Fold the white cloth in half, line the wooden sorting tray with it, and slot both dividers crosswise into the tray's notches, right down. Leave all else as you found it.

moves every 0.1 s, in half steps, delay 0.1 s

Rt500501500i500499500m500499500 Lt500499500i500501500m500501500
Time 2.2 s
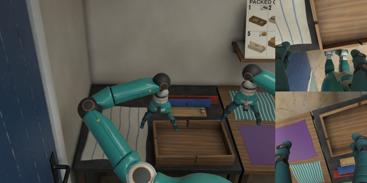C535 R607722510500600500402500522126t500425646i512574647m488574647e659681457 L521734513500600500598500478126t500575645i512426647m488426647e452691489

R493504505500494500500t500509500i500491500m500491500 L501504508500494500500t500491500i500509500m500509500
R482512513500486500500t500512500i500488500m500488500 L502508523500486500500t500488500i500512500m500512500
R465524526500476500500t500511500i500489500m500489500 L503514542500476500500t500489500i500511500m500511500
R450534536500466500500t500508499i500490499m500490499 L505522558500466500500t500492500i500511500m500511500
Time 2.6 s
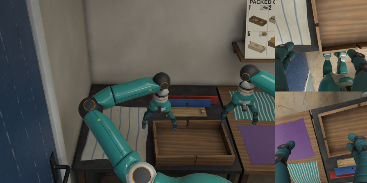C535 R604724511500600500401500515111t500435646i512563647m488563647e657682459 L521735516500600500599500486112t500565646i512436647m488436647e453691490

R441540542500460500500t500506500i500489500m500489500 L505526569500460500500t500493500i500511500m500511500
R437542543500456500500t500506500i500489500m500489500e447520546 L505526575500456500500t500494500i500511500m500511500
R436544546500454500500t500506500i500488500m500488500e442520544 L506528577500454500500t500494500i500511500m500511500
R434546546501454502500t500507500i500489500m500489500 L508528576503454501500t500494500i500511500m500511500
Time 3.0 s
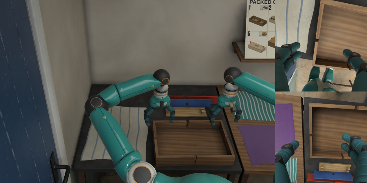C535 R591733521500600500401500483091t500443646i512551647m488551647e647686469 L522741532500600499599500517091t500557646i512449647m488449647e458693495

R432544547501454502500t500508500i500489500m500489500 L508528576503456501500t500493500i500511500m500511500e537504524
R432544547500454500500t500509500i500495500m500495500 L508528576502454499500t500492500i500510500m500510500e539504524
R434544546502454499500t500509500i500495500m500495500 L506526579502454499500t500491500i500505500m500505500
R434544546503454501500t500509500i500496500m500496500 L506528577502454499500t500491500i500504500m500504500
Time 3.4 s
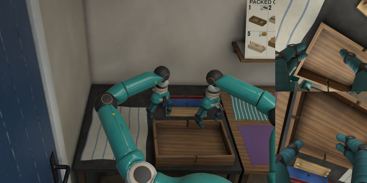C535 R576743531500600499413499450071t500453646i512540647m488540647e632692479 L524747549500600499587501550070t500548646i512461647m488461647e466695501

R438544545501456502500t500509500i500496500m500496500 L507528574503456501500t500491500
R443540541500460500500t500502499i500495499m500495499 L507524568501460502500t500499499i500505499m500505499
R453532533502466499500t500513498i500487498m500487498 L506518555500468500500t500487498i500513498m500513498
R466522524503476501500t500505499i500497499m500497499 L502514540502476499500t500496499i500503499m500503499
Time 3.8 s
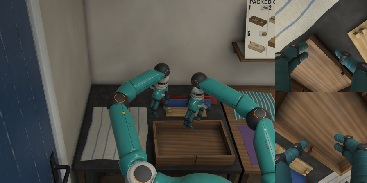C535 R563752540500600498433499425057t500461645i512535646m488535646e614701485 L525753564499600498566502575058t500541646i512465646m488465646e478699507

R480512514501486502500t500501501i500503501m500503501 L502508523502486499500t500485498i500507499m500507499
Rt500496501 Lt500503501i500493501m500493501
hold
Lt500507501
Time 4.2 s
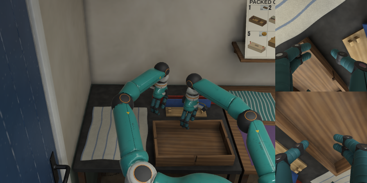C535 R559754543499600499440499420054t500464646i512535647m488535647e606705486 L525754569500600499560501580046t500532645i512469646m488469646e482701509

R500500500
B501499504
B505497513
B510493527
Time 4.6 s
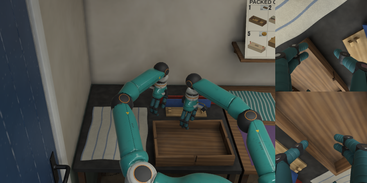C535 R558754543499600499441499419055t500463646i512536647m488536647e607705486 L524754568500600499559501581056t500537646i512464647m488464647e482701509

B515490540
L501502502 B519488551
B522486560
B525484568
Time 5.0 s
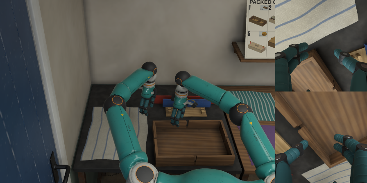C535 R545754549499600499452499412055t500463646i512536647m488536647e601705497 L507754569500600499548501588056t500537646i512464647m488464647e475700505

B527483571
B528483574
B527483573
B526484571
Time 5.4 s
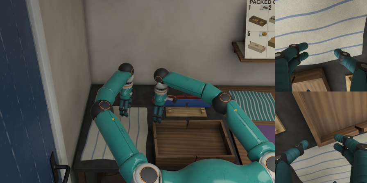C535 R521754554500600499472499404055t500463646i512536647m488536647e588705515 L480754566500600499528501596056t500537646i512464647m488464647e462701496

B524485566
B521487557
B517489547
B513491535
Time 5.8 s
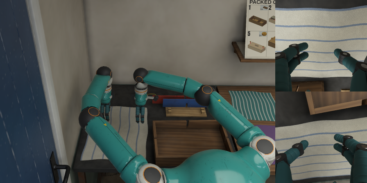C535 R500754555500600499491499400055t500463646i512536647m488536647e572705529 L457754558500600499509501600056t500537646i512464647m488464647e453701486

B509494523
B504498510
hold
hold
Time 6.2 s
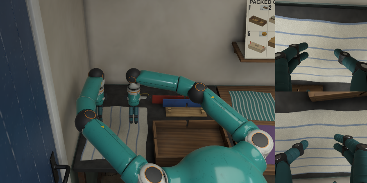C535 R493754554500600499497499400055t500463646i512536647m488536647e565705534 L450754555500600499503501600056t500537646i512464647m488464647e449701481

hold
hold
hold
hold
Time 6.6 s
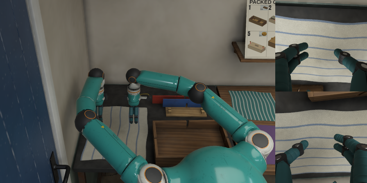C535 R493754554500600499497499400055t500463646i512536647m488536647e565705534 L450754555500600499503501600056t500537646i512464647m488464647e449701481

R503518501 L503518501
R505540502 L506540504
R510562503500502500500 L507562506
R510574503 L507574506500502500500
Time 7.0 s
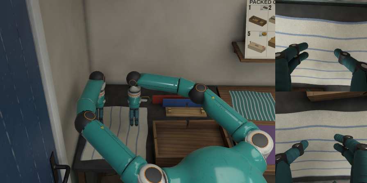C535 R494760554500600499497499400055t500463646i512536647m488536647e566707536 L451760556500600499503501600056t500537646i512464647m488464647e449702482

R506570500 L506570504
R503558501e504520509 L503558501
R500540500e499512503 L502540499
R499526498e501510502 L500526500
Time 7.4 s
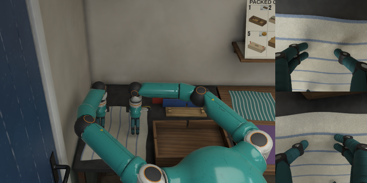C535 R495774555500600499496499400055t500463646i512536647m488536647e569713539 L452774556500600499504501600056t500537646i512464647m488464647e448709483

Re501508502 L500512500
R500508500502500499500 L500508500
Ri500501500m500501500
hold
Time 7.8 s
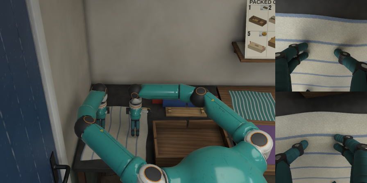C535 R495775554500600500496500400055t500463646i512535647m488535647e569714539 L452775556500600499504501600056t500537645i512464646m488464646e448710483

R501508502500500500500t500504500i500496500m500496500 Lt500496500i500504500m500504500
R501506502t500512500i500488500m500488500 L500506500t500488500i500512500m500512500
R501504502
Rt500499500i500488500m500488500 L498504501t500498500i500512500m500512500
Ri500488500m500487500 Lt500504500i500512500m500512500
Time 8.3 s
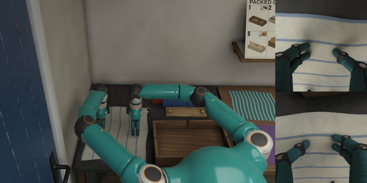C535 R495775554499600500496499400043t500469646i512529647m488529647e569714540 L452775556500600499504501600044t500532646i512470647m488471647e448710483

Rt500508498i500496499m500495499 Li500512500m500511500
Rt500524494i500489496m500487496 L498506501t500484496i500508497m500508497
Rt500536487i500482492m500478491 Lt500469490i500516493m500516493
R500504504t500532485i500478491m500475490 Lt500461484i500523490m500521490
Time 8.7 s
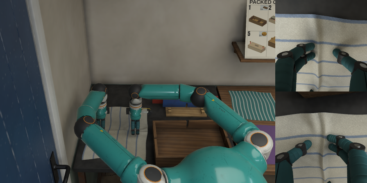C535 R495776554499600499496499400028t500476644i512519646m488522646e569714540 L452775556500600499504501600034t500531645i512479647m488482646e448710483

Rt500494505i500502503m500501503 Li500521492m500519492
Rt500491507i500505504m500505504 Lt500514507i500492505m500492505
Rt500502502i500496500m500496500 Lt500505505i500497503m500498503
Rt500518491i500485494m500486494 Lt500492498i500507498m500508498
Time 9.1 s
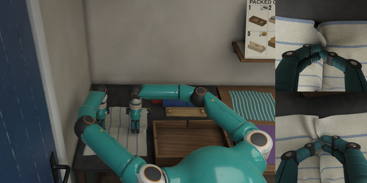C535 R495776554500600500496500400004t500490642i512511644m488511644e569715540 L452776556500600499504501600000t500506638i512493642m488492642e447710483

Rt500514494i500489496m500489496 Lt500480490i500515493m500515493
Rt500506498i500495499m500495499 Lt500485493i500511495m500512495
Lt500491496i500508497m500509497
Ri500494498 Lt500493497i500507498m500507498
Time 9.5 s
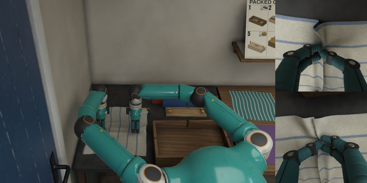C535 R495776554500600500496500400000t500494642i512507644m488506644e569715540 L452776556500600499504501600000t500506641i512494643m488494643e447710483

Rt500507497i500493498m500495498 Lt500493498i500506498
Lt500493498i500506498m500507498
Rm500494498 Li500506498
hold
R500500500i500493497 Li500507498
R500496500t500508497 L500498500
R500484500 L500486500
R500470500 L500472500m500508497
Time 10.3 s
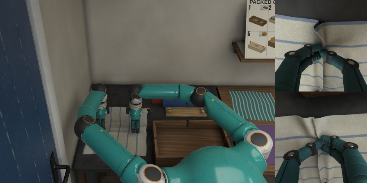C535 R495775554500600499496499400000t500494642i512507645m488506644e569714540 L452775556500600499504501600000t500506642i512494645m488494644e448710483

R500458500t500508496i500492497m500493497 L500456500
R500452500 L500450500
R500458500 L500456500t500492497
R500470500 L500470500
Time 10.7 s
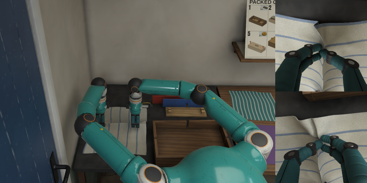C535 R495766554500600500496500400000t500494643i512507645m488506645e569711539 L452766556500600499504501600000t500506642i512494645m488494645e448706483

R500484500 L500484500i500507497
Lm500508497
R500500500 Lt500492496
hold
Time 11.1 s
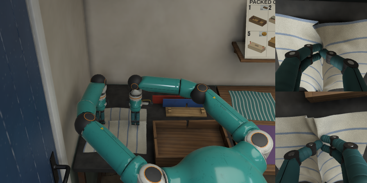C535 R495763554500600499496499400000t500494643i512507645m488506645e569709538 L452763556500600499504501600000t500506643i512494645m488494645e449705482

hold
hold
Lt500491496
hold
hold
Li500508497m500509496
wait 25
Le504488500
Le511474502
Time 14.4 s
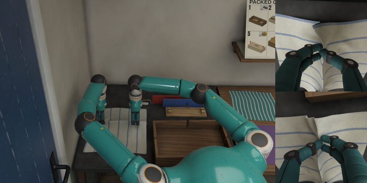C535 R495763554500600500496500400000t500494643i512507645m488506645e569709538 L452763556500600499504501600000t500506643i512494645m488494645e449705482

Le516466502
Le517468504
Le518468502
Le519472504
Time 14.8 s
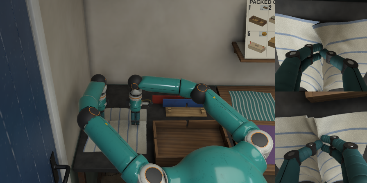C535 R495763554500600500496500400000t500494643i512507645m488506645e569709538 L452763556500600499504501600000t500506643i512494645m488494645e452698483

Le519474506
L498500501e521474505
Le524472506
Le526474507
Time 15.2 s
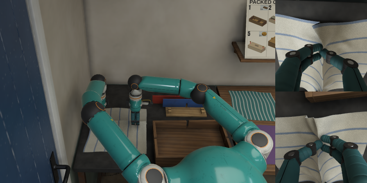C535 R495763554500600500496500400000t500494643i512507645m488506645e569709538 L452763556500600499504501600000t500506643i512494645m488494645e456692483

Le522480507
hold
hold
hold
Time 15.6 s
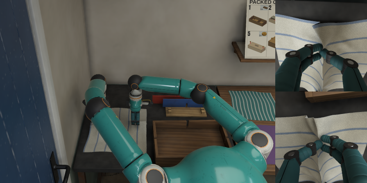C535 R495763554500600500496500400000t500494643i512507645m488506645e569709538 L452763556500600499504501600000t500506643i512494645m488494645e460688485

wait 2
L499500498
R500504500 L500504500
R500518504 L500518504
R499530509 L501530508499500503500e493524509
R500532511 L502532510e488532509
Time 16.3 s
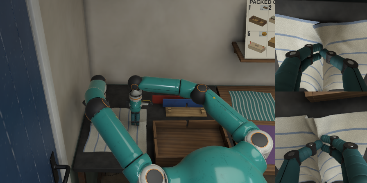C535 R495765555500600500496500400000t500494643i512507645m488506645e569710538 L452765557500600499504501600000t500506643i512494645m488494645e460689485

R501526508 L500528506500498500500e488528507
R501514504
L501502502
L500500500
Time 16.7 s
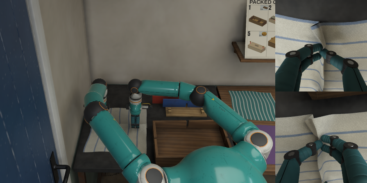C535 R495770556500600500496499400000t500494643i512507645m488506645e568713539 L452770558500600499503501600000t500506643i512494645m488494645e458694486

R500500500
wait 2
Rt500504498i500495498m500497499 Lt500495498i500504498m500505498
Rt500496501i500502500m500503501 Lt500503500i500497500m500497500e494508500
Rt500491503i500506502m500508502 Lt500509502i500492501m500492501
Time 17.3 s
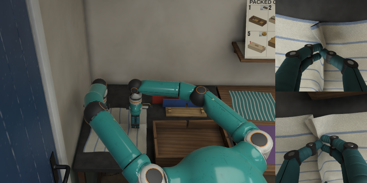C535 R495770556500600500496500400000t500494643i512507645m488506645e568713539 L452770558500600499503501600000t500506643i512494645m488494645e458694486

Rt500490503i500507502m500508502 Lt500510502i500491501m500491501
Rt500493502 Lt500507502m500494501
Ri500503500 Li500497501
hold
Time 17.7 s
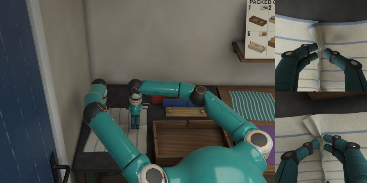C535 R495770556500600500496500400011t500485645i512513647m488514647e568713539 L452770558500600499503501600012t500515645i512486646m488486646e457695486

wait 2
L500498500
R500498500 Le491510499
R500496500 L500496500
R498484494 L500486496
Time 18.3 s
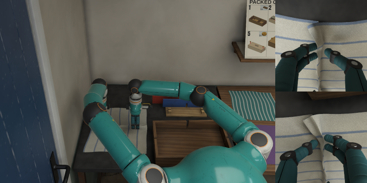C535 R495770556500600500496500400013t500484646i512515646m488514647e568713539 L452770558500600499504501600013t500516645i512485647m488486646e456696486

R499472485 L503472486e487490483
R498474460e503474497 L508472460e474476461
R495484436e505474496 L516486434e460474440
R492496422 L523496419e454480430
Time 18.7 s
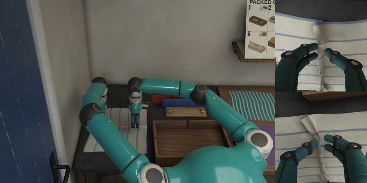C535 R495765552500600499496499400013t500484646i512515646m488514647e569709538 L453766554500600499503501600013t500516645i512485647m488486646e453693481

R492504417 L524504416e451496429
R493516426 L520516424e458508439
R493528436 L516530436
R494538457 L510538458
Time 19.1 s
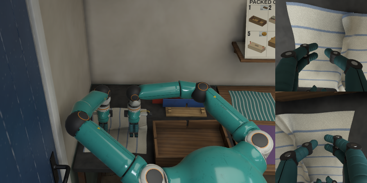C535 R493766535500600500496500400013t500484646i512515646m488514647e569707537 L458767536499600499503501600013t500516645i512485647m488486646e443692466

R498544479 L502542478
R502536493 L499536492
R499524498 L499524498
R500512500 L500512500
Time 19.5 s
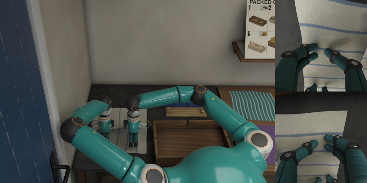C535 R493775529500600500496500400013t500484646i512515646m488514647e567711538 L459775530499600499503501600013t500516645i512485647m488486646e440694463

hold
hold
R499504492 L499506492494500500500
R501504485 L501506485489500500500i500501500
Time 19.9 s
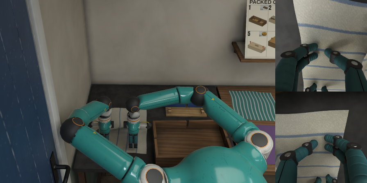C535 R493775529500600500496500400013t500484645i512514646m488514647e567711538 L459775530499600499503501600013t500516645i512485647m488486646e440694463

R500504478t500501500 L498506479489500500500
R500504477t500504499 L499506475487500499500t500496500
R499506475 L498506473485500499500
R499506475t500505499 L498508473485500499500t500494498i500503499m500502500
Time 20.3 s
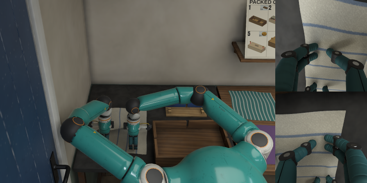C535 R493775526500600500496500400016t500481646i512514646m488514647e567711537 L459775528499600493503507600017t500520646i512486647m488486646e440694463

R498504473t500506499 L497508475485500501500t500495499i500499500m500500501
R498504473e491494493 L496508474484500502500t500494498i500499500
R499504475t500506498 L498508473483500500500m500499500
R499504475 L498508473485500499500t500494498
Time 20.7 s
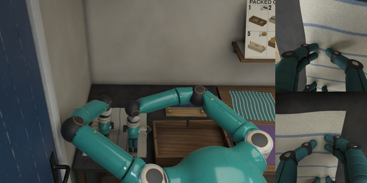C535 R493775521500600500496500400014t500483646i512514646m488514647e566710536 L459775523499599485503515599015t500518646i512486646m488486647e440694464

R499504475t500505498 L497506475485500501500t500495499
R498504477t500503499 L497506475485500501500
R498502477 L497504475485500499500
R499502475t500501500m500503501 L497504475487500499500
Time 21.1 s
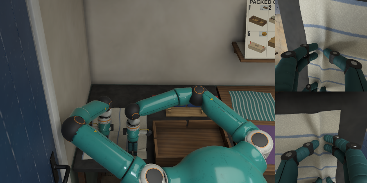C535 R492776517500600500496500400008t500487644i512513646m488512646e565709535 L459775518498597476503524597011t500514645i512485647m488486646e441694464

R500500477t500499500i500502501 L498500477487500501500
R499492481m500504501 L499494481487500501500t500501501
R499470498t500498500i500502501 L500470500494500500500t500502501
R502450523t500498501m500501500 L497450520503500501500t500502501
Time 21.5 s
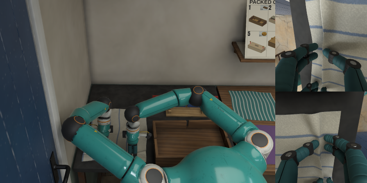C535 R492775512500600499496499400010t500487645i512514646m488514647e564709534 L458774514499595467503533594010t500513645i512485647m488486646e441694465

R504454556t500498501i500499500m500499500e518478508 L493454554513500499500t500502500e516482513
R506468583i500499500e522488513 L486470582521500498500t500502500e521488528
R507478596e520496514 L484480594523500500500
R507480598 L483482596525500499500
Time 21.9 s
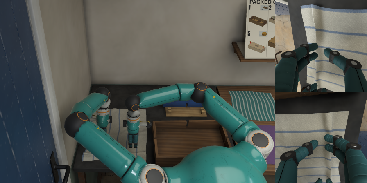C535 R493766523500600499496499400013t500485645i512514647m488515647e567705536 L457765524499597475503525597012t500515645i512485647m488486646e444691468

R508478593 L484482594525500499500
R507480587 L486482587523500500500
R505484571 L490486568517500500500
R503490546 L492492546513502501500
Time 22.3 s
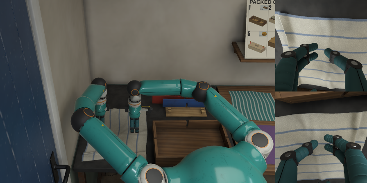C535 R494761543500600499496499400012t500485645i512514647m488514647e570706538 L453761545500600492503508600013t500516645i512485647m488486646e448693476

R502496523 L496496523
R500498506
hold
hold
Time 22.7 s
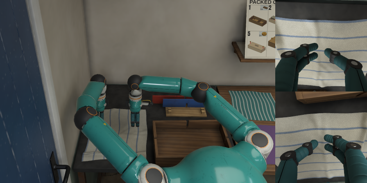C535 R495760550500600499496499400012t500485645i512514647m488514647e569707538 L452760551499600498504502600013t500516645i512485647m488486646e450694478

R499508503t500496500i500504500m500504500 L498506501500498500500t500505500i500496500m500495500
R500514504500498500500t500487500i500513500m500512500 L499514503t500513500i500487500m500487500
R500518504t500480500i500520500m500520500 L501518504t500520500i500479500m500479500
R500516504t500483500i500518500m500518500 L501516504500498500500t500517500
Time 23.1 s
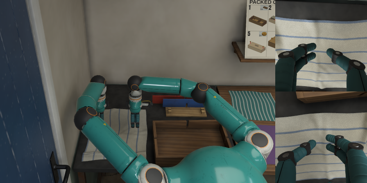C535 R495762550500600499497499400027t500477646i512521647m488521647e569707538 L452762552499600498503502600028t500524646i512478647m488478647e450695479

R502516506t500489500 L501516504t500510500
R502516506500498500500 L499516503
R501518504 L501516502
R500518504 L501516502
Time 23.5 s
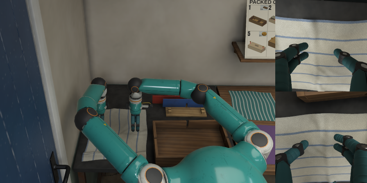C535 R495765551500600499498499400055t500463646i512535647m488536647e569709539 L452766552499600498502502600055t500537646i512464647m488464647e450697480

R500516504e502500499 L501516502500498500500
R501516502 L501516502
R501516502 L500518500
R501518502 L500518500
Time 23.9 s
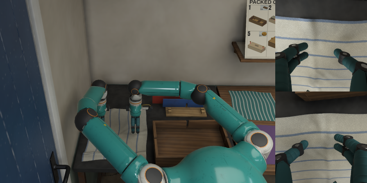C535 R495769552500600499498499400056t500463646i512536647m488536647e569710539 L452769553499600498501502600056t500537646i512464647m488464647e450698481

R500518500 L498518501
R500516500 L501516502
R500516500 L500516500
R500518500 L500516500
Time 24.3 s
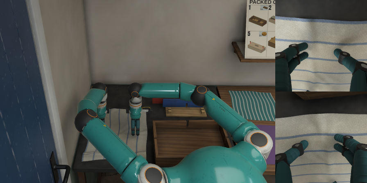C535 R495773552500600499498499400056t500463646i512536647m488536647e569713540 L452773553499600498501502600056t500537646i512464647m488464647e450700481

R500518500 L500518500
R500514500 L500516500e501502502
R500508500 L500508500e503496501
hold
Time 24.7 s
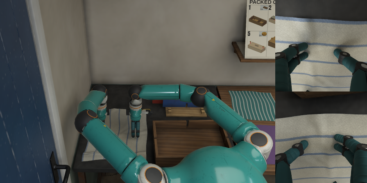C535 R495775552500600499498499400056t500463646i512536647m488536647e569714540 L452775553499600499501501600055t500536645i512464647m488464646e449701481

Lt500501500
hold
Rt500504500i500496500m500496500 Lt500496500i500504500m500504500
Rt500512500i500488500m500488500 Lt500488500i500512500m500512500
L500506500
Rt500505500i500488500m500488500 Lt500501500i500512500m500512500
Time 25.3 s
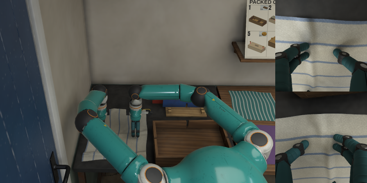C535 R495775552499600499498499400048t500466646i512532647m488531647e569714540 L452775553499600499501501600047t500533646i512469647m488469647e450700481

R500506500t500497500i500487500m500488500 Li500512500m500512500
Ri500491500m500489500 Lt500498500i500504500m500505500
Rt500516496i500490497m500492497 Lt500484496i500507497m500508497
Rt500531490i500482493m500485493 Lt500470490i500515493m500516493
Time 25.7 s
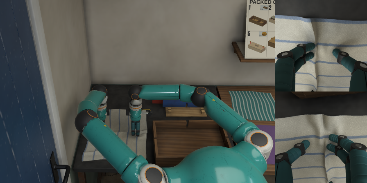C535 R495775551500600499498499400038t500466646i512524648m488518647e569714540 L452775552499600498501502600038t500533646i512479647m488477647e450700481

Rt500539483i500475489m500479489 Lt500464484i500523490m500523490
Rt500528486i500479491m500481491 Lt500473488i500520492m500520492
Rt500516493i500485495m500485495 Lt500485494i500515495m500514495
Lm500514496
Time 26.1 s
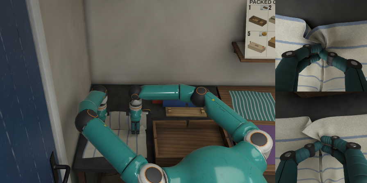C535 R495776552500600499498499400000t500494638i512507641m488508641e569714540 L452776553499600498501502600000t500504637i512494641m488492641e450701482

Rt500515493 Lt500487494i500513495
Rt500513494i500489496m500486495 Lt500488495i500512495m500513495
R500502500t500510496i500492497m500489496 Lt500491497i500509497m500510496
Rt500505499i500495499m500492498 Lt500495499i500506499m500507498
Rt500502501i500498500m500496499 Lt500499501i500503500m500504499
Lt500500501m500504499
Rt500505499i500495499m500493498 Lt500497499i500505498m500506498
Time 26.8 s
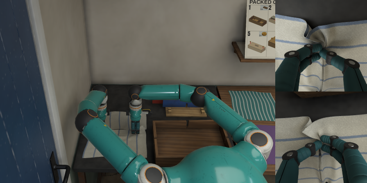C535 R495776552500600499498499400000t500494642i512507644m488507645e569714540 L452776553499600498501502600000t500506641i512494644m488493644e450700482

Rt500506498i500494498m500492497 L500502500t500495499i500506498m500507498
hold
R500500500t500507497i500493497m500491497 L500500500
R500488500 L498488501t500494498i500507497m500508497
R500474500 L497472499
R500458500 L499456498
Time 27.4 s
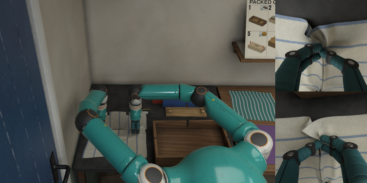C535 R495775552500600499498499400000t500493642i512506644m488506645e569714540 L452775553499600498501502600000t500505642i512495644m488493645e450700482

R500450500t500508497m500491496 L500450500t500493497i500507498m500509497
R500456500 L500458500
R500468500 L500470500t500493497i500504499
R501484502i500493497 L500484500t500492497i500505498m500510496
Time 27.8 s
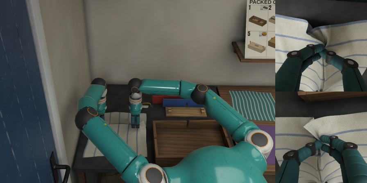C535 R495765552500600499498499400000t500493643i512506645m488506645e569709539 L452765553499600498501502600000t500505642i512499644m488493646e450696480

Rt500508496
R500500500
Lt500491496i500505498
hold
R499498498 L500498500i500506498
R500482494 L500482494m500511495
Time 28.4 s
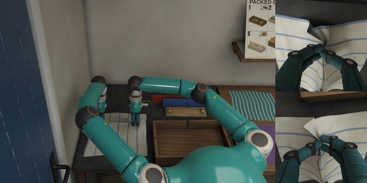C535 R495763552500600499498499400000t500494643i512506645m488506645e569708538 L452763553499600498501502600000t500505643i512499644m488493646e450696480

R501462485 L499462485
R501436474e501458487 L499436475i500506497
R502418465 L500416466
R501408463 L500408461e498458460
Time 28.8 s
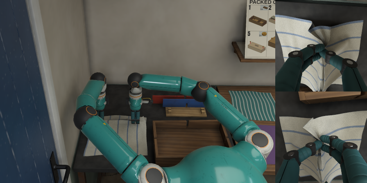C535 R495755549500600499498499400000t500494643i512506645m488506645e569703537 L452755550499600498501502600000t500505643i512499644m488493646e450692476

R500404461 L500404461e501458463
R502402461 L500402461e502464465
R504402460 L503404458e504464466
R517412455497498499500 L519412454
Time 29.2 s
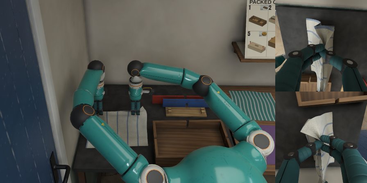C535 R495734540500600499498499400000t500494643i512506645m488506645e568693531 L452734541500600499501501600000t500505643i512499644m488493646e449683468

R539424451 L537424452496500500500
R565448452496500500500 L563448452494500500500e501484480
R585474453492500501500 L584474451492498501500e496498489
R592490454489500500500e591486542 L591490453489498500500e499500496
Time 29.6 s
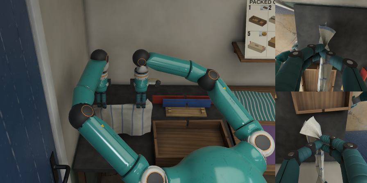C535 R503718530500600498499498400000t500494643i512506645m488506645e575684530 L461718531500600497501503600000t500505643i512499644m488493646e450677462

R594494456489500500500e588490535 L596496453489500500500e501498504
R596494455491498499500e586494529 L597496452491500499500e505498509
R596496453491498499500e584498524 L597496452490498497500
R596496453489500498500e582500518 L596496453489498498500e515494518
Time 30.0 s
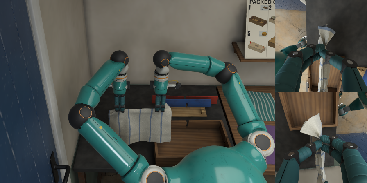C535 R524716520499600492499492400000t500494643i512506645m488506645e594681538 L481716520499600491501509600000t500505643i512499644m488493646e450677461

R596496455489500498500e580500514 L596496453489500500500e519492523
R592496456489498498500e578502509 L594498454491500499500e523492526
R594496456490498497500 L596496453490498497500e526492529
R596494453491500499500 L597496452489498498500e531496535
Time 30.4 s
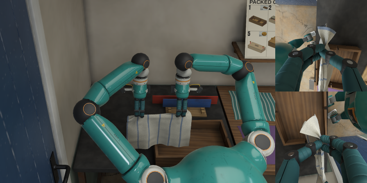C535 R544714509499599485500485401000t500494643i512506645m488506646e612681541 L501715510498599484500516599000t500505643i512499644m488493646e454675465

R594494454491500499500 L597496452489498498500e538492537
R594496456489498498500 L596496453490498497500e543488535
R592494456489498498500 L594494454491498499500e545492539
R589494458491500499500 L592496456491500499500e550496541
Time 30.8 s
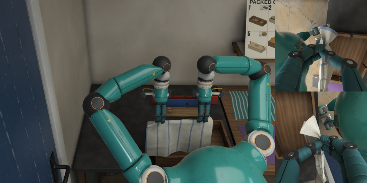C535 R565713499500598478501478402000t500494643i512506645m488506646e631682540 L522713499499597477499523597000t500505643i512500644m488493646e462672472

R581496461493500498500 L584498462490500497500e548502542
R563496469493500498500 L565498469e538502533
R540496481 L543498479495498498500
R520500490497498499500 L522500490
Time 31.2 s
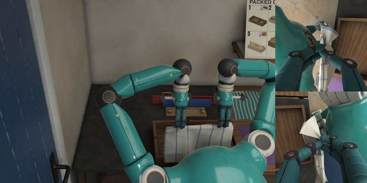C535 R583712491499596473500473404000t500494643i512506645m488506646e646684535 L539712490499596473499527596000t500505643i512500644m488493646e472672480

hold
R500500500
R498498501499500498500
hold
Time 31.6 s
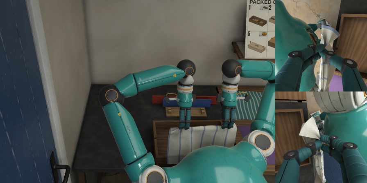C535 R585712489500596472501472404000t500494643i512506645m488506646e649685535 L542712489500596471499529596000t500505643i512500644m488493646e474671481

R500500500
hold
hold
hold
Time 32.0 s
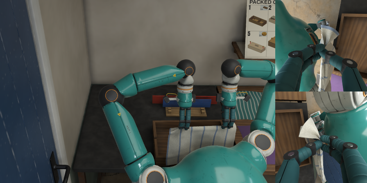C535 R585712489501596472501472404000t500494643i512506645m488506646e648684535 L542712489500596471499529596000t500505643i512500644m488493646e474671481

hold
hold
hold
hold
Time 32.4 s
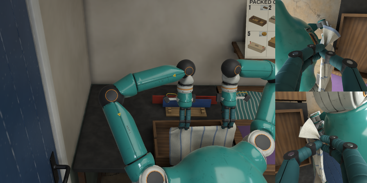C535 R585712489501596472501472404000t500494643i512506645m488506646e648684535 L542712489500596471499529596000t500505643i512500644m488493646e474671481

hold
hold
hold
hold
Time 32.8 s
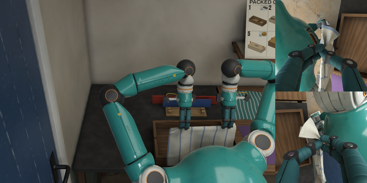C535 R585712489501596472501472404000t500494643i512506645m488506646e648684535 L542712489500596471499529596000t500505643i512500644m488493646e474671481

hold
hold
hold
hold
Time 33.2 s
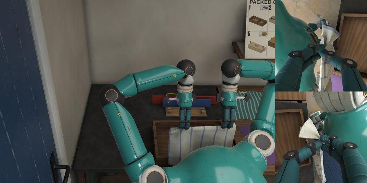C535 R585712489501596472501472404000t500494643i512506645m488506646e648684535 L542712489500596471499529596000t500505643i512500644m488493646e474671481

hold
hold
hold
hold
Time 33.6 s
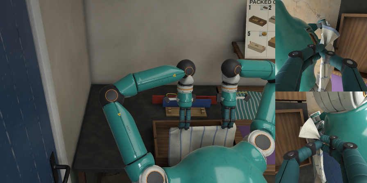C535 R585712489501596472501472404000t500494643i512506645m488506646e648684535 L542712489500596471499529596000t500505643i512500644m488493646e474671481

hold
hold
hold
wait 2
R501518497 L501518497
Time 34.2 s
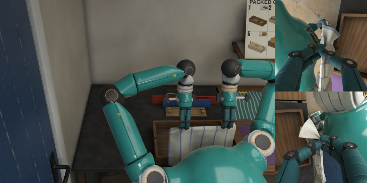C535 R585712489501596472501472404000t500494643i512506645m488506646e648684535 L542712489500596471499529596000t500505643i512500644m488493646e474671481

R500538496 L501540497
R500558496498500501500 L501560497498500501500
R499572498 L501574502
R501576519 L502578521
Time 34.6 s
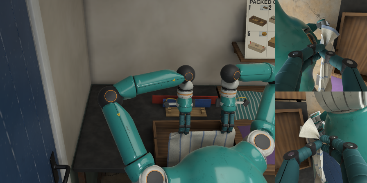C535 R585720488501596471501471404000t500494643i512506645m488506646e650687536 L542720488500596471499529596000t500505643i512500644m488493646e473674483

R499572543e527536503 L499572543502500499500m500512495
R499566560502500499500e528534500 L500566562504500499500
R500560568504500500500 L499560571506500498500
R501556575506500500500 L499558575506500500500t500491495e513530527
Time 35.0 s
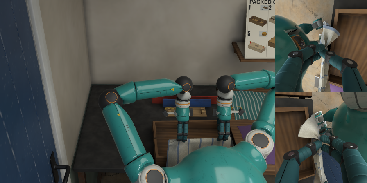C535 R585736496501596471501471404000t500494643i512506645m488506646e654695537 L543736497500596471499529596000t500505643i512500644m488493646e473682489

R499554575509500501500 L499554575509500501500e516524524
R499554577513500501500 L499554577513500499500
R499550577515500501500 L499552577515500499500
R498548580517500500500 L499550577517500500500
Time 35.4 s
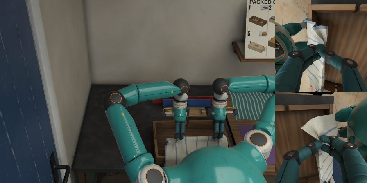C535 R585748513500597477501477403000t500494643i512506645m488506646e659702537 L542749514500597477499523597000t500505643i512500644m488494646e475689495

R498548580519500499500 L500548579518500502500
R499544575520500501500 L501544575520500501500
R499540571520500501500 L499542571521500498500
R499534565522500500500 L498534563521500498500
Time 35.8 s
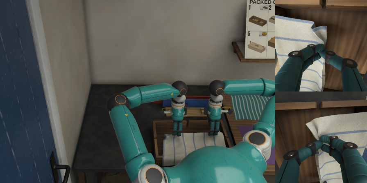C535 R585759531500599489501489401000t500494643i512506645m488506646e660707538 L542759531499599489499511599000t500504643i512500644m488494646e479695500

R499530558522500500500e498502501 L500530556522500500500
R501524547520500501500e501498497 L501524547518500502500
R499516532515500501500e503506501 L500516534513500499500
R500508517e501506502 L500508517508500499500
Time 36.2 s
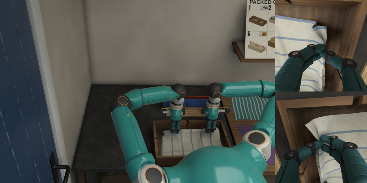C535 R585766544500600503501503400000t500494643i512506645m488506646e660708538 L542766544499600503499497600000t500504643i512500644m488494646e481699502

hold
hold
hold
R499498498 L501500497t500491496m500511495
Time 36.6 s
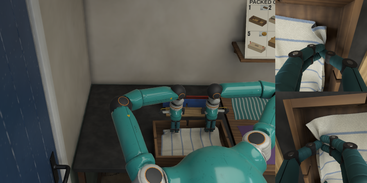C535 R585767546500600507501507400000t500494643i512506645m488506646e660709539 L542767546500600507499493600000t500504643i512500644m488494646e481699502

R500498496t500502499i500498499m500497498 L500498496t500498498i500499499m500505497
R499496492t500491501i500509501m500508500 L500496494t500510502i500487502m500493500
R499496492t500483503i500516502m500516501 L501496491t500518502i500480502m500484500
R499496492t500483503i500516502m500517502 L501496491t500519503i500480503m500483501
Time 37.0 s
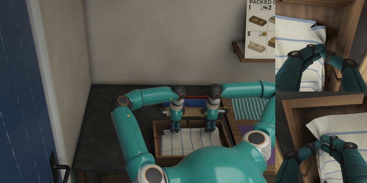C535 R585766545500600507501507400000t500492643i512507645m488507645e660709539 L542767546500600507499493600000t500506643i512497644m488493646e480699502

R501492491m500511501 L499492492i500487501
R502476493 L500476494t500505500m500495500
R500460500t500499500 L499456496t500501500e500474489
R496446519498500501500 L491432493e495464482
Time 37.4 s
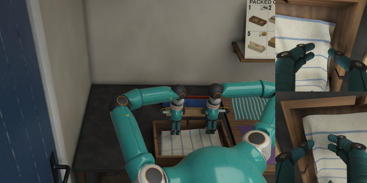C535 R585763544500600507501507400029t500476646i512523647m488522647e660708538 L542764544500600507499493600029t500524645i512478647m488477647e480697501

R492442540496502501500 L480420486498500501500e486460475
R486464570494502500500 L464428473
R481494595491500499500 L452444463496500500500
R479510608489502500500 L444454459
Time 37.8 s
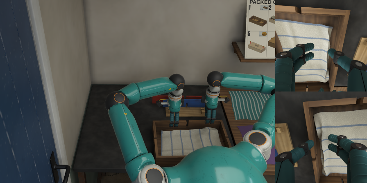C535 R583753552499600504501504400030t500476645i512523647m488523646e657706540 L538749540500600506499494600030t500524645i512477646m488477646e476689496

R480510610489502500500e449512530 L443456457496500501500
R480510610491502499500e439512532 L444456455496500501500
R479510608491502499500e430510531 L445456457496500500500
R479510608492502501500 L446456459496500500500
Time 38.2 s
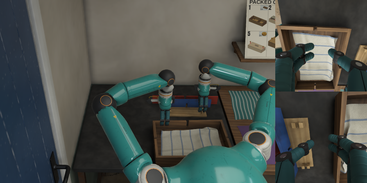C535 R579754576500600495499495400030t500476645i512523647m488523646e646709547 L526739531500600504499496600030t500524645i512477646m488477646e465685486

R480508606494500500500 L448458460496500501500
R483508590494500500500 L455464466496500501500
R485508574496502500500 L463470471496500501500
R486506565497502499500 L469474475496500501500
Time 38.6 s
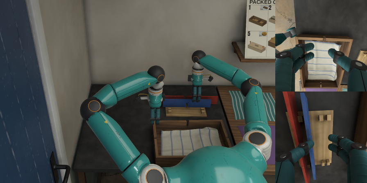C535 R574756598499599487499487401030t500476645i512523647m488523646e627712553 L514730522500600502499498600030t500524645i512477646m488477646e456683477

R488504554497500499500 L473478480
R490504542497500499500 L477484485
R494502530 L485488489
R497500514500500500500
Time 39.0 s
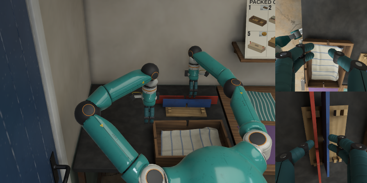C535 R572758609499599484498484401030t500476645i512523647m488523646e607713553 L508725518499600500499500600030t500524645i512477646m488477646e452682472

R500500504
hold
hold
hold
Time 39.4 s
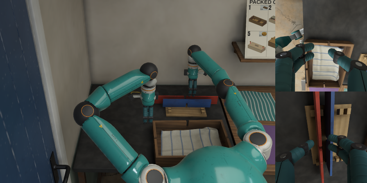C535 R572758611499599483498483401030t500476645i512523647m488523646e601713552 L508724517499600500499500600030t500524645i512477646m488477646e452682471

R500508500t500502500i500497500m500498500
R500516500t500505500i500495500m500495500
R501518502i500495500
R501518502t500505500i500495500m500495500
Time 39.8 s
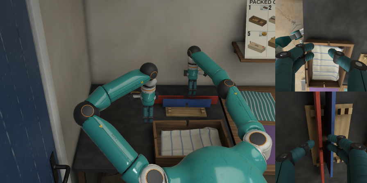C535 R572759611499599484498484401026t500478645i512521647m488521646e602714553 L508724517499600500499500600030t500524645i512477646m488477646e452682471

R500516500502500499500t500503499i500498499m500498499
R500512500t500511496i500491497m500492497
R500512500t500504499i500497499m500497499
R500512500t500510497i500492498m500492498
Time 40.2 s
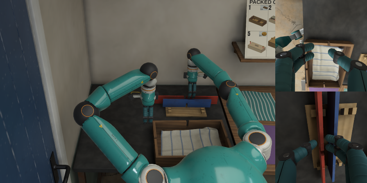C535 R572763611499599484498484401014t500484644i512516646m488516645e605716554 L508724517499600500499500600030t500524645i512477646m488477646e452682471

Rt500496503i500503502m500502502
R500502500t500495502
Rt500493503m500504502
Rt500497501m500502501
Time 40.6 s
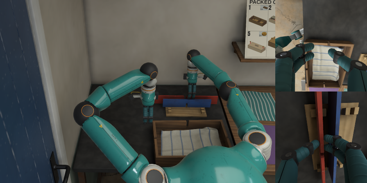C535 R572764611499599484498484401011t500486645i512514646m488514646e605716554 L508724517499600500499500600030t500524645i512477646m488477646e452682471

Rt500499500
R500502500
R501506502
R501508502
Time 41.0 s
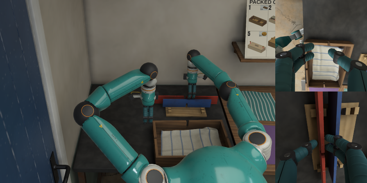C535 R572764611499599484498484401015t500483646i512516647m488516647e605717554 L508724517499600500499500600030t500524645i512477646m488477646e452682471

R499508503
R501506502
hold
R500500500
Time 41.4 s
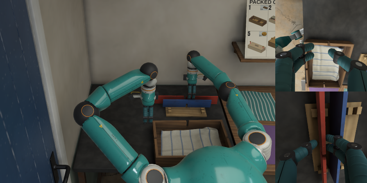C535 R572766612499599484498484401015t500483645i512516647m488516647e605717554 L508724517499600500499500600030t500524645i512477646m488477646e452682471

hold
Rt500504500i500495500m500495500
R500498500t500505500i500494500m500494500
Rt500505500m500494500
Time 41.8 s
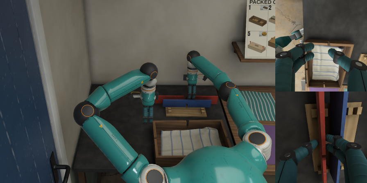C535 R572766612499599484498484401012t500485645i512514647m488514647e605717554 L508724517499600500499500600030t500524645i512477646m488477646e452682471

R500498500t500505500i500494499m500494499
Rt500505500i500499499m500499499
Rt500505498i500495498m500495498
Rt500514493i500488495m500487495
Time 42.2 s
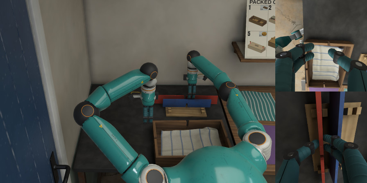C535 R572766611499599484498484401005t500489646i512511647m488511647e605717554 L508724517499600500499500600030t500524645i512477646m488477646e452682471

Rt500522487i500480491m500480491
Rt500524485i500479489m500479489
Rt500524486i500479490m500479490
Rm500479489
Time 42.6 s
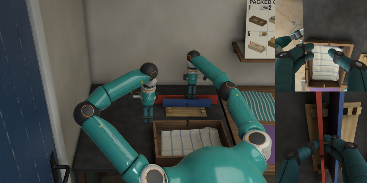C535 R572766611499599484498484401002t500491645i512509646m488509647e605717554 L508724517499600500499500600030t500524645i512477646m488477646e452682471

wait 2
R500484500
R500468500503500501500
R499450496506500500500
R500440494506500500500
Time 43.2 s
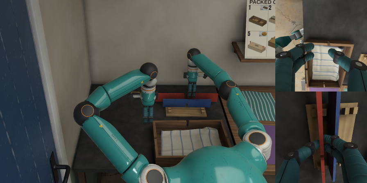C535 R572761611499599486498486401002t500491645i512509646m488509647e605716554 L507724517499600500499500600030t500524645i512477646m488477646e452682471

R501426491509500501500e522456496
R501420485509500501500e531452492 Le502494495
R499444464506500500500
R498474443
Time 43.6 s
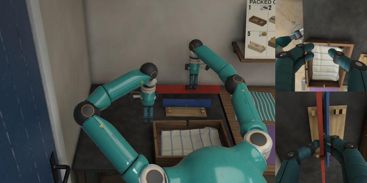C535 R572746609499600492498492400002t500491645i512509646m488509647e610707552 L508724517499600500499500600030t500524645i512477646m488477646e452682471

R498490432501500502500
R496496416501498502500
R498500398e576494486
R497502390
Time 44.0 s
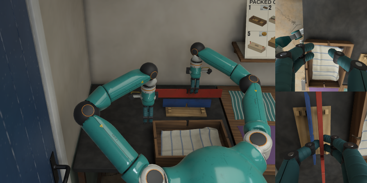C535 R571744592499600494499494400002t500491645i512509646m488509647e627706551 L508724517499600500499500600030t500524645i512477646m488477646e452681470

R496502388499500503500
R494504389
R495502391498498501500
R495502391498498501500e527490487
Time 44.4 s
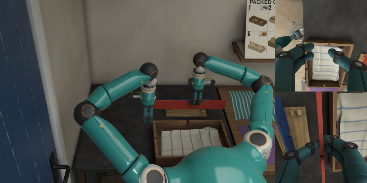C535 R570744568499600495499495400002t500491645i512509646m488509647e639705548 L508724517499600500499500600030t500524645i512477646m488477646e452681470

R494502389e521486488
R494502389499498503500e514488491
R495502391e506488493
R495506401
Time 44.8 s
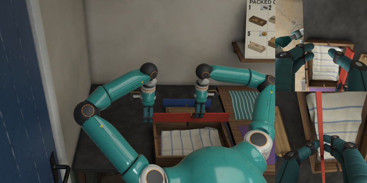C535 R569745543498600495501495400002t500491645i512509646m488509647e644702545 L508724517499600500499500600030t500524645i512477646m488477646e452681470

R496512416
R495520446
R497526475
R500520494 L500500500
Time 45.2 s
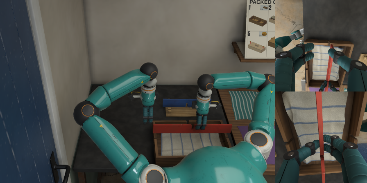C535 R569748528498600495501495400002t500491645i512509646m488509647e643701545 L508724517499600500499500600030t500524645i512477646m488477646e452681470

hold
R498500501499500503500
hold
hold
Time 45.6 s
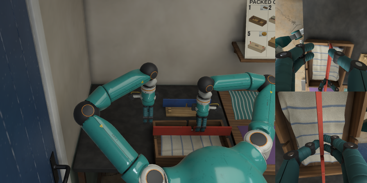C535 R569750528497600494501494400002t500491645i512509646m488509647e643702545 L508724517499600500499500600030t500524645i512477646m488477646e452681470

R500508500497498499500
R500518500496498500500
R500522500496500500500
R500522500
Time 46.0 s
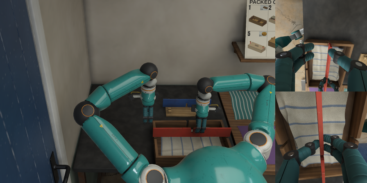C535 R569753528497600492501492400002t500491645i512509646m488509647e644703546 L508724517499600500499500600030t500524645i512477646m488477646e452681470

R498524501
R500528500
R500530500e503506501
R500532500
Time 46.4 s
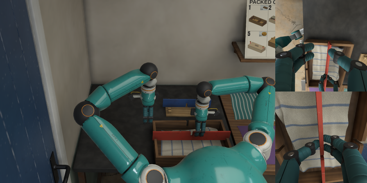C535 R568758528498600491501491400002t500491645i512509646m488509647e644706547 L508724517499600500499500600030t500524645i512477646m488477646e452681470

R500528500
R501524497
R500514500
hold
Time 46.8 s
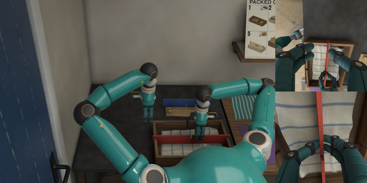C535 R568763528497600492501492400001t500491645i512509646m488509647e644708547 L508724517499600500499500600030t500524645i512477646m488477646e452681470

R500508500500500500500
hold
Rt500518491i500484493m500484493
Rt500506497i500494498m500494498
R500506500t500499500i500501500m500501500
R500504500t500498500i500502500m500502500
R500502500t500497500i500503500m500503500
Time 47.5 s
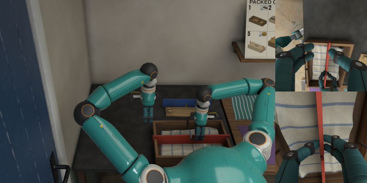C535 R568764528497600492501492400005t500489645i512511647m488511647e644708547 L508724517499600500499500600030t500524645i512477646m488477646e452681470

Rt500496500i500504500m500504500
R500494500t500488500i500512500m500512500
R500480500i500510500m500510500
R501464504
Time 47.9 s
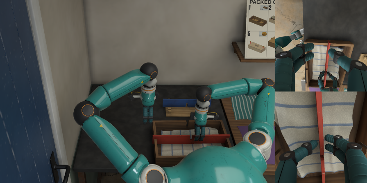C535 R568763528497600492501492400020t500481645i512518647m488518647e644708547 L508724517499600500499500600030t500524645i512477646m488477646e452681470

R504454526
R505456552
R505474575499502498500
R507494591e504502499
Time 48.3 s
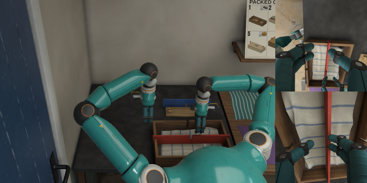C535 R569754536497600492501492400030t500476645i512523647m488523647e645705546 L508724517499600500499500600030t500524645i512477646m488477646e452681470

R510506599
R511506601
R508506600501500497500
R506504600501502497500
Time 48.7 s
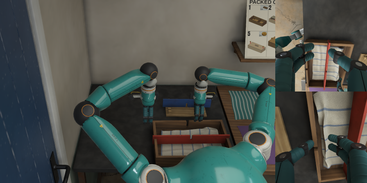C535 R571754557498600491500491400030t500476645i512523647m488523647e646707546 L508724517499600500499500600030t500524645i512477646m488477646e452681470

R507506598
R510506599e472502511
R508506600
R507504598502500499500
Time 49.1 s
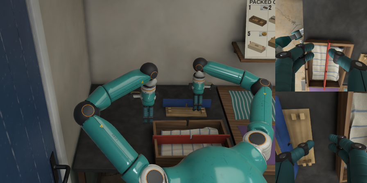C535 R573756579499600490499490400030t500476645i512523647m488523647e640709549 L508724517499600500499500600030t500524645i512477646m488477646e452681470

R508506593501502497500
R504504584
R503502563
R501502542
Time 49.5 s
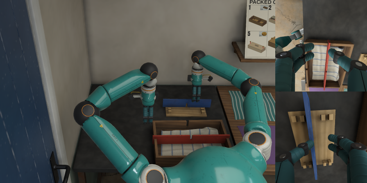C535 R575757598500599490498490401030t500476645i512523647m488523647e629711552 L508724517499600500499500600030t500524645i512477646m488477646e452681470

R500500522
hold
R500500500
hold
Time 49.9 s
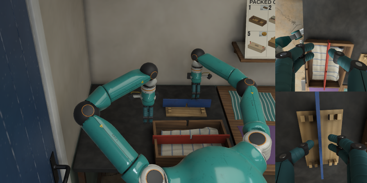C535 R575757602500600491498491400030t500476645i512523647m488523647e625712553 L508724517499600500499500600030t500524645i512477646m488477646e452681470

R500502500t500503501i500495500m500495500
R500514500t500504501m500494500
R500526500i500495500m500494500
R498536501t500505500i500494500m500494500
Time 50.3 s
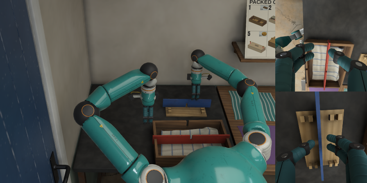C535 R575759602500600491498491400023t500479646i512519647m488519647e625712553 L508724517499600500499500600030t500524645i512477646m488477646e452681470

R498538501t500506500i500494500m500494500
R500536500t500506500i500494500m500494500e505512502
R500528500t500506500i500494500m500494500e506506500
R500516500t500506500i500494500m500494500
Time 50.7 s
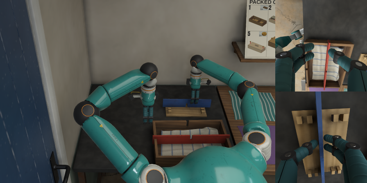C535 R575767602500600491498491400010t500485646i512513647m488512647e626716553 L508724517499600500499500600030t500524645i512477646m488477646e452681470

Rt500506500i500494500m500494500
Rt500501499i500499499m500498499
Rt500510495i500492496m500491496
Rt500520489i500485492m500484492
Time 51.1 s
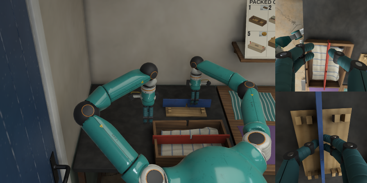C535 R575768602500600491498491400005t500487646i512510647m488509648e627716553 L508724517499600500499500600030t500524645i512477646m488477646e452681470

Rt500527485i500480490m500479489
Rt500525485
Rt500525486
Rt500524486
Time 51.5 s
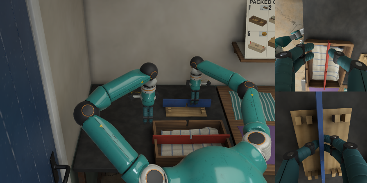C535 R575768602500600491498491400002t500490645i512509646m488508647e627716553 L508724517499600500499500600030t500524645i512477646m488477646e452681470

R500496500
R500480500
R500460500
R500436500
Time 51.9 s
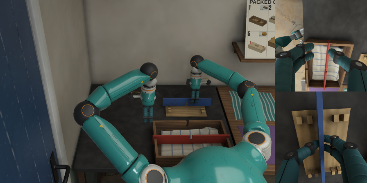C535 R575765603500600491498491400002t500490645i512509646m488508647e626716553 L508724517499600500499500600030t500524645i512477646m488477646e452681470

R499422498498502501500
R496418484500510500500
R493426464500518500500e513462489
R490454435500534500500e540472487
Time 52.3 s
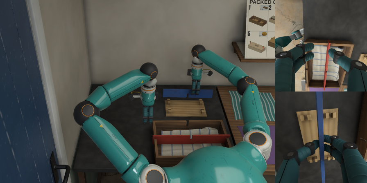C535 R574749600499600491493491401002t500490645i512509646m488508647e624709552 L507724517499600500499500600030t500524645i512477646m488477646e452681470

R487482411500548500500e559488486
R485498399500554500500e562490483
R484500395500556500500
R483500393498556501500
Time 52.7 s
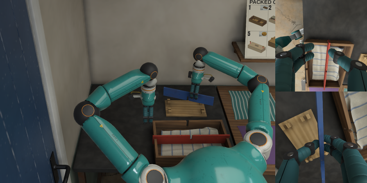C535 R571745581496600493459492409002t500490645i512509646m488508647e635705549 L508724517499600500499500600030t500524645i512477646m488477646e452681470

R484502395498556501500
R484502395498556501500
R484500395499556503500
R482500396499556503500e510478488
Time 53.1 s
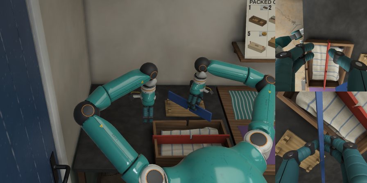C535 R568745558494600495426492434002t500490645i512509646m488508647e643703546 L508724517499600500499500600030t500524645i512477646m488477646e452681470

R481500394498556501500e498472490
R482500396498554501500
R482500398498554501500
R485504403498552501500
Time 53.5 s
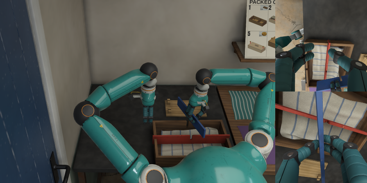C535 R564745535492600498405492469002t500490645i512509646m488508647e643697544 L508724517499600500499500600030t500524645i512477646m488477646e452681470

R486510411500548500500
R489520442498530501500e477482500
R494528474498514501500
R500520494
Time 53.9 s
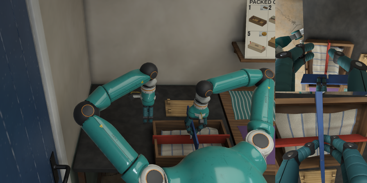C535 R561748519492600501400492497002t500490645i512509646m488508647e637692544 L507724517499600500499500600030t500524645i512477646m488477646e452681470

hold
hold
hold
R500512500501500502500
R501524502
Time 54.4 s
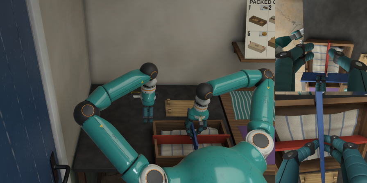C535 R561750519491600501400491499002t500490645i512509646m488508647e637693544 L508724517499600500499500600030t500524645i512477646m488477646e452681470

R503528501
R502526499
R500526500
R500528500
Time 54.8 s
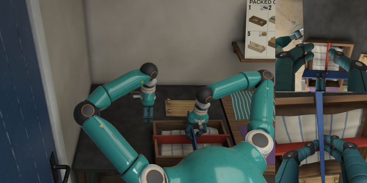C535 R562755519491600501400491499002t500490645i512509646m488508647e637696545 L508724517499600500499500600030t500524645i512477646m488477646e452681470

R500532500t500523487m500479489
R500536500
R500536500
R499530498501498502500
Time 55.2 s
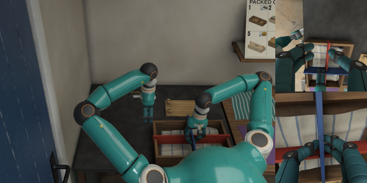C535 R562762519491600501400491499002t500490645i512509646m488508647e636699547 L508724517499600500499500600030t500524645i512477646m488477646e452681470

R499518498
hold
hold
R500508500t500518491i500485493m500484492
R500506500t500506497i500495498m500494497
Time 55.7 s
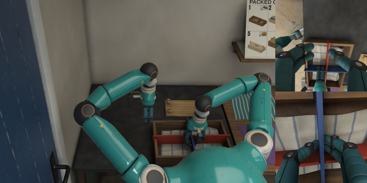C535 R561766519490599501401490498002t500489645i512509646m488508646e636701548 L508724517499600500499500600030t500524645i512477646m488477646e452681470

R500504500t500499500i500501500m500501500
Rt500498500i500502500m500502500
R500502500t500497500i500503500m500503500
R500496500t500496500i500504500m500504500
R500486500t500487500i500512500m500513500
R500472500t500483500i500518500m500518500e503482492
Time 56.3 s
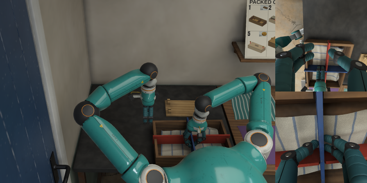C535 R561766519490599501401490498009t500485645i512512646m488512647e636701548 L508724517499600500499500600030t500524645i512477646m488477646e452681470

R502450499t500487500e508470486
R504432500e513468482
R517424500e526470477
R530424501
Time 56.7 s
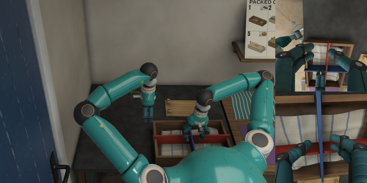C535 R562755519490599501401490498041t500470645i512529646m488528647e638695545 L508724517499600500499500600030t500524645i512477646m488477646e452681470

R539428502
R541436501
R534450500
R522470500
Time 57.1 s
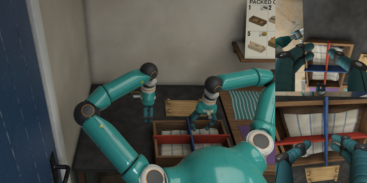C535 R570740519489599501401490498043t500469645i512530646m488530647e648691539 L508724517499600500499500600030t500524645i512477646m488477646e452681470

R511484500
hold
hold
hold
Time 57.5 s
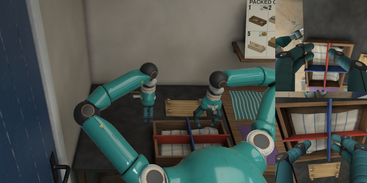C535 R573735519490599501401490498043t500469645i512530646m488530647e650691537 L508724517499600500499500600030t500524645i512477646m488477646e452681470

hold
hold
hold
hold
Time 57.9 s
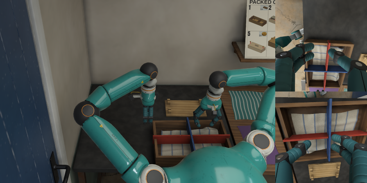C535 R573735519490599501401490498043t500469645i512530646m488530647e650691537 L508724517499600500499500600030t500524645i512477646m488477646e452681470

hold
hold
hold
hold
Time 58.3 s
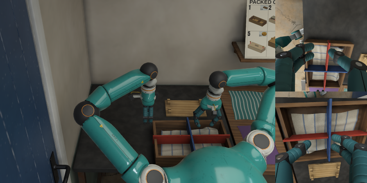C535 R573735519490599501401490498043t500469645i512530646m488530647e650691537 L508724517499600500499500600030t500524645i512477646m488477646e452681470

done
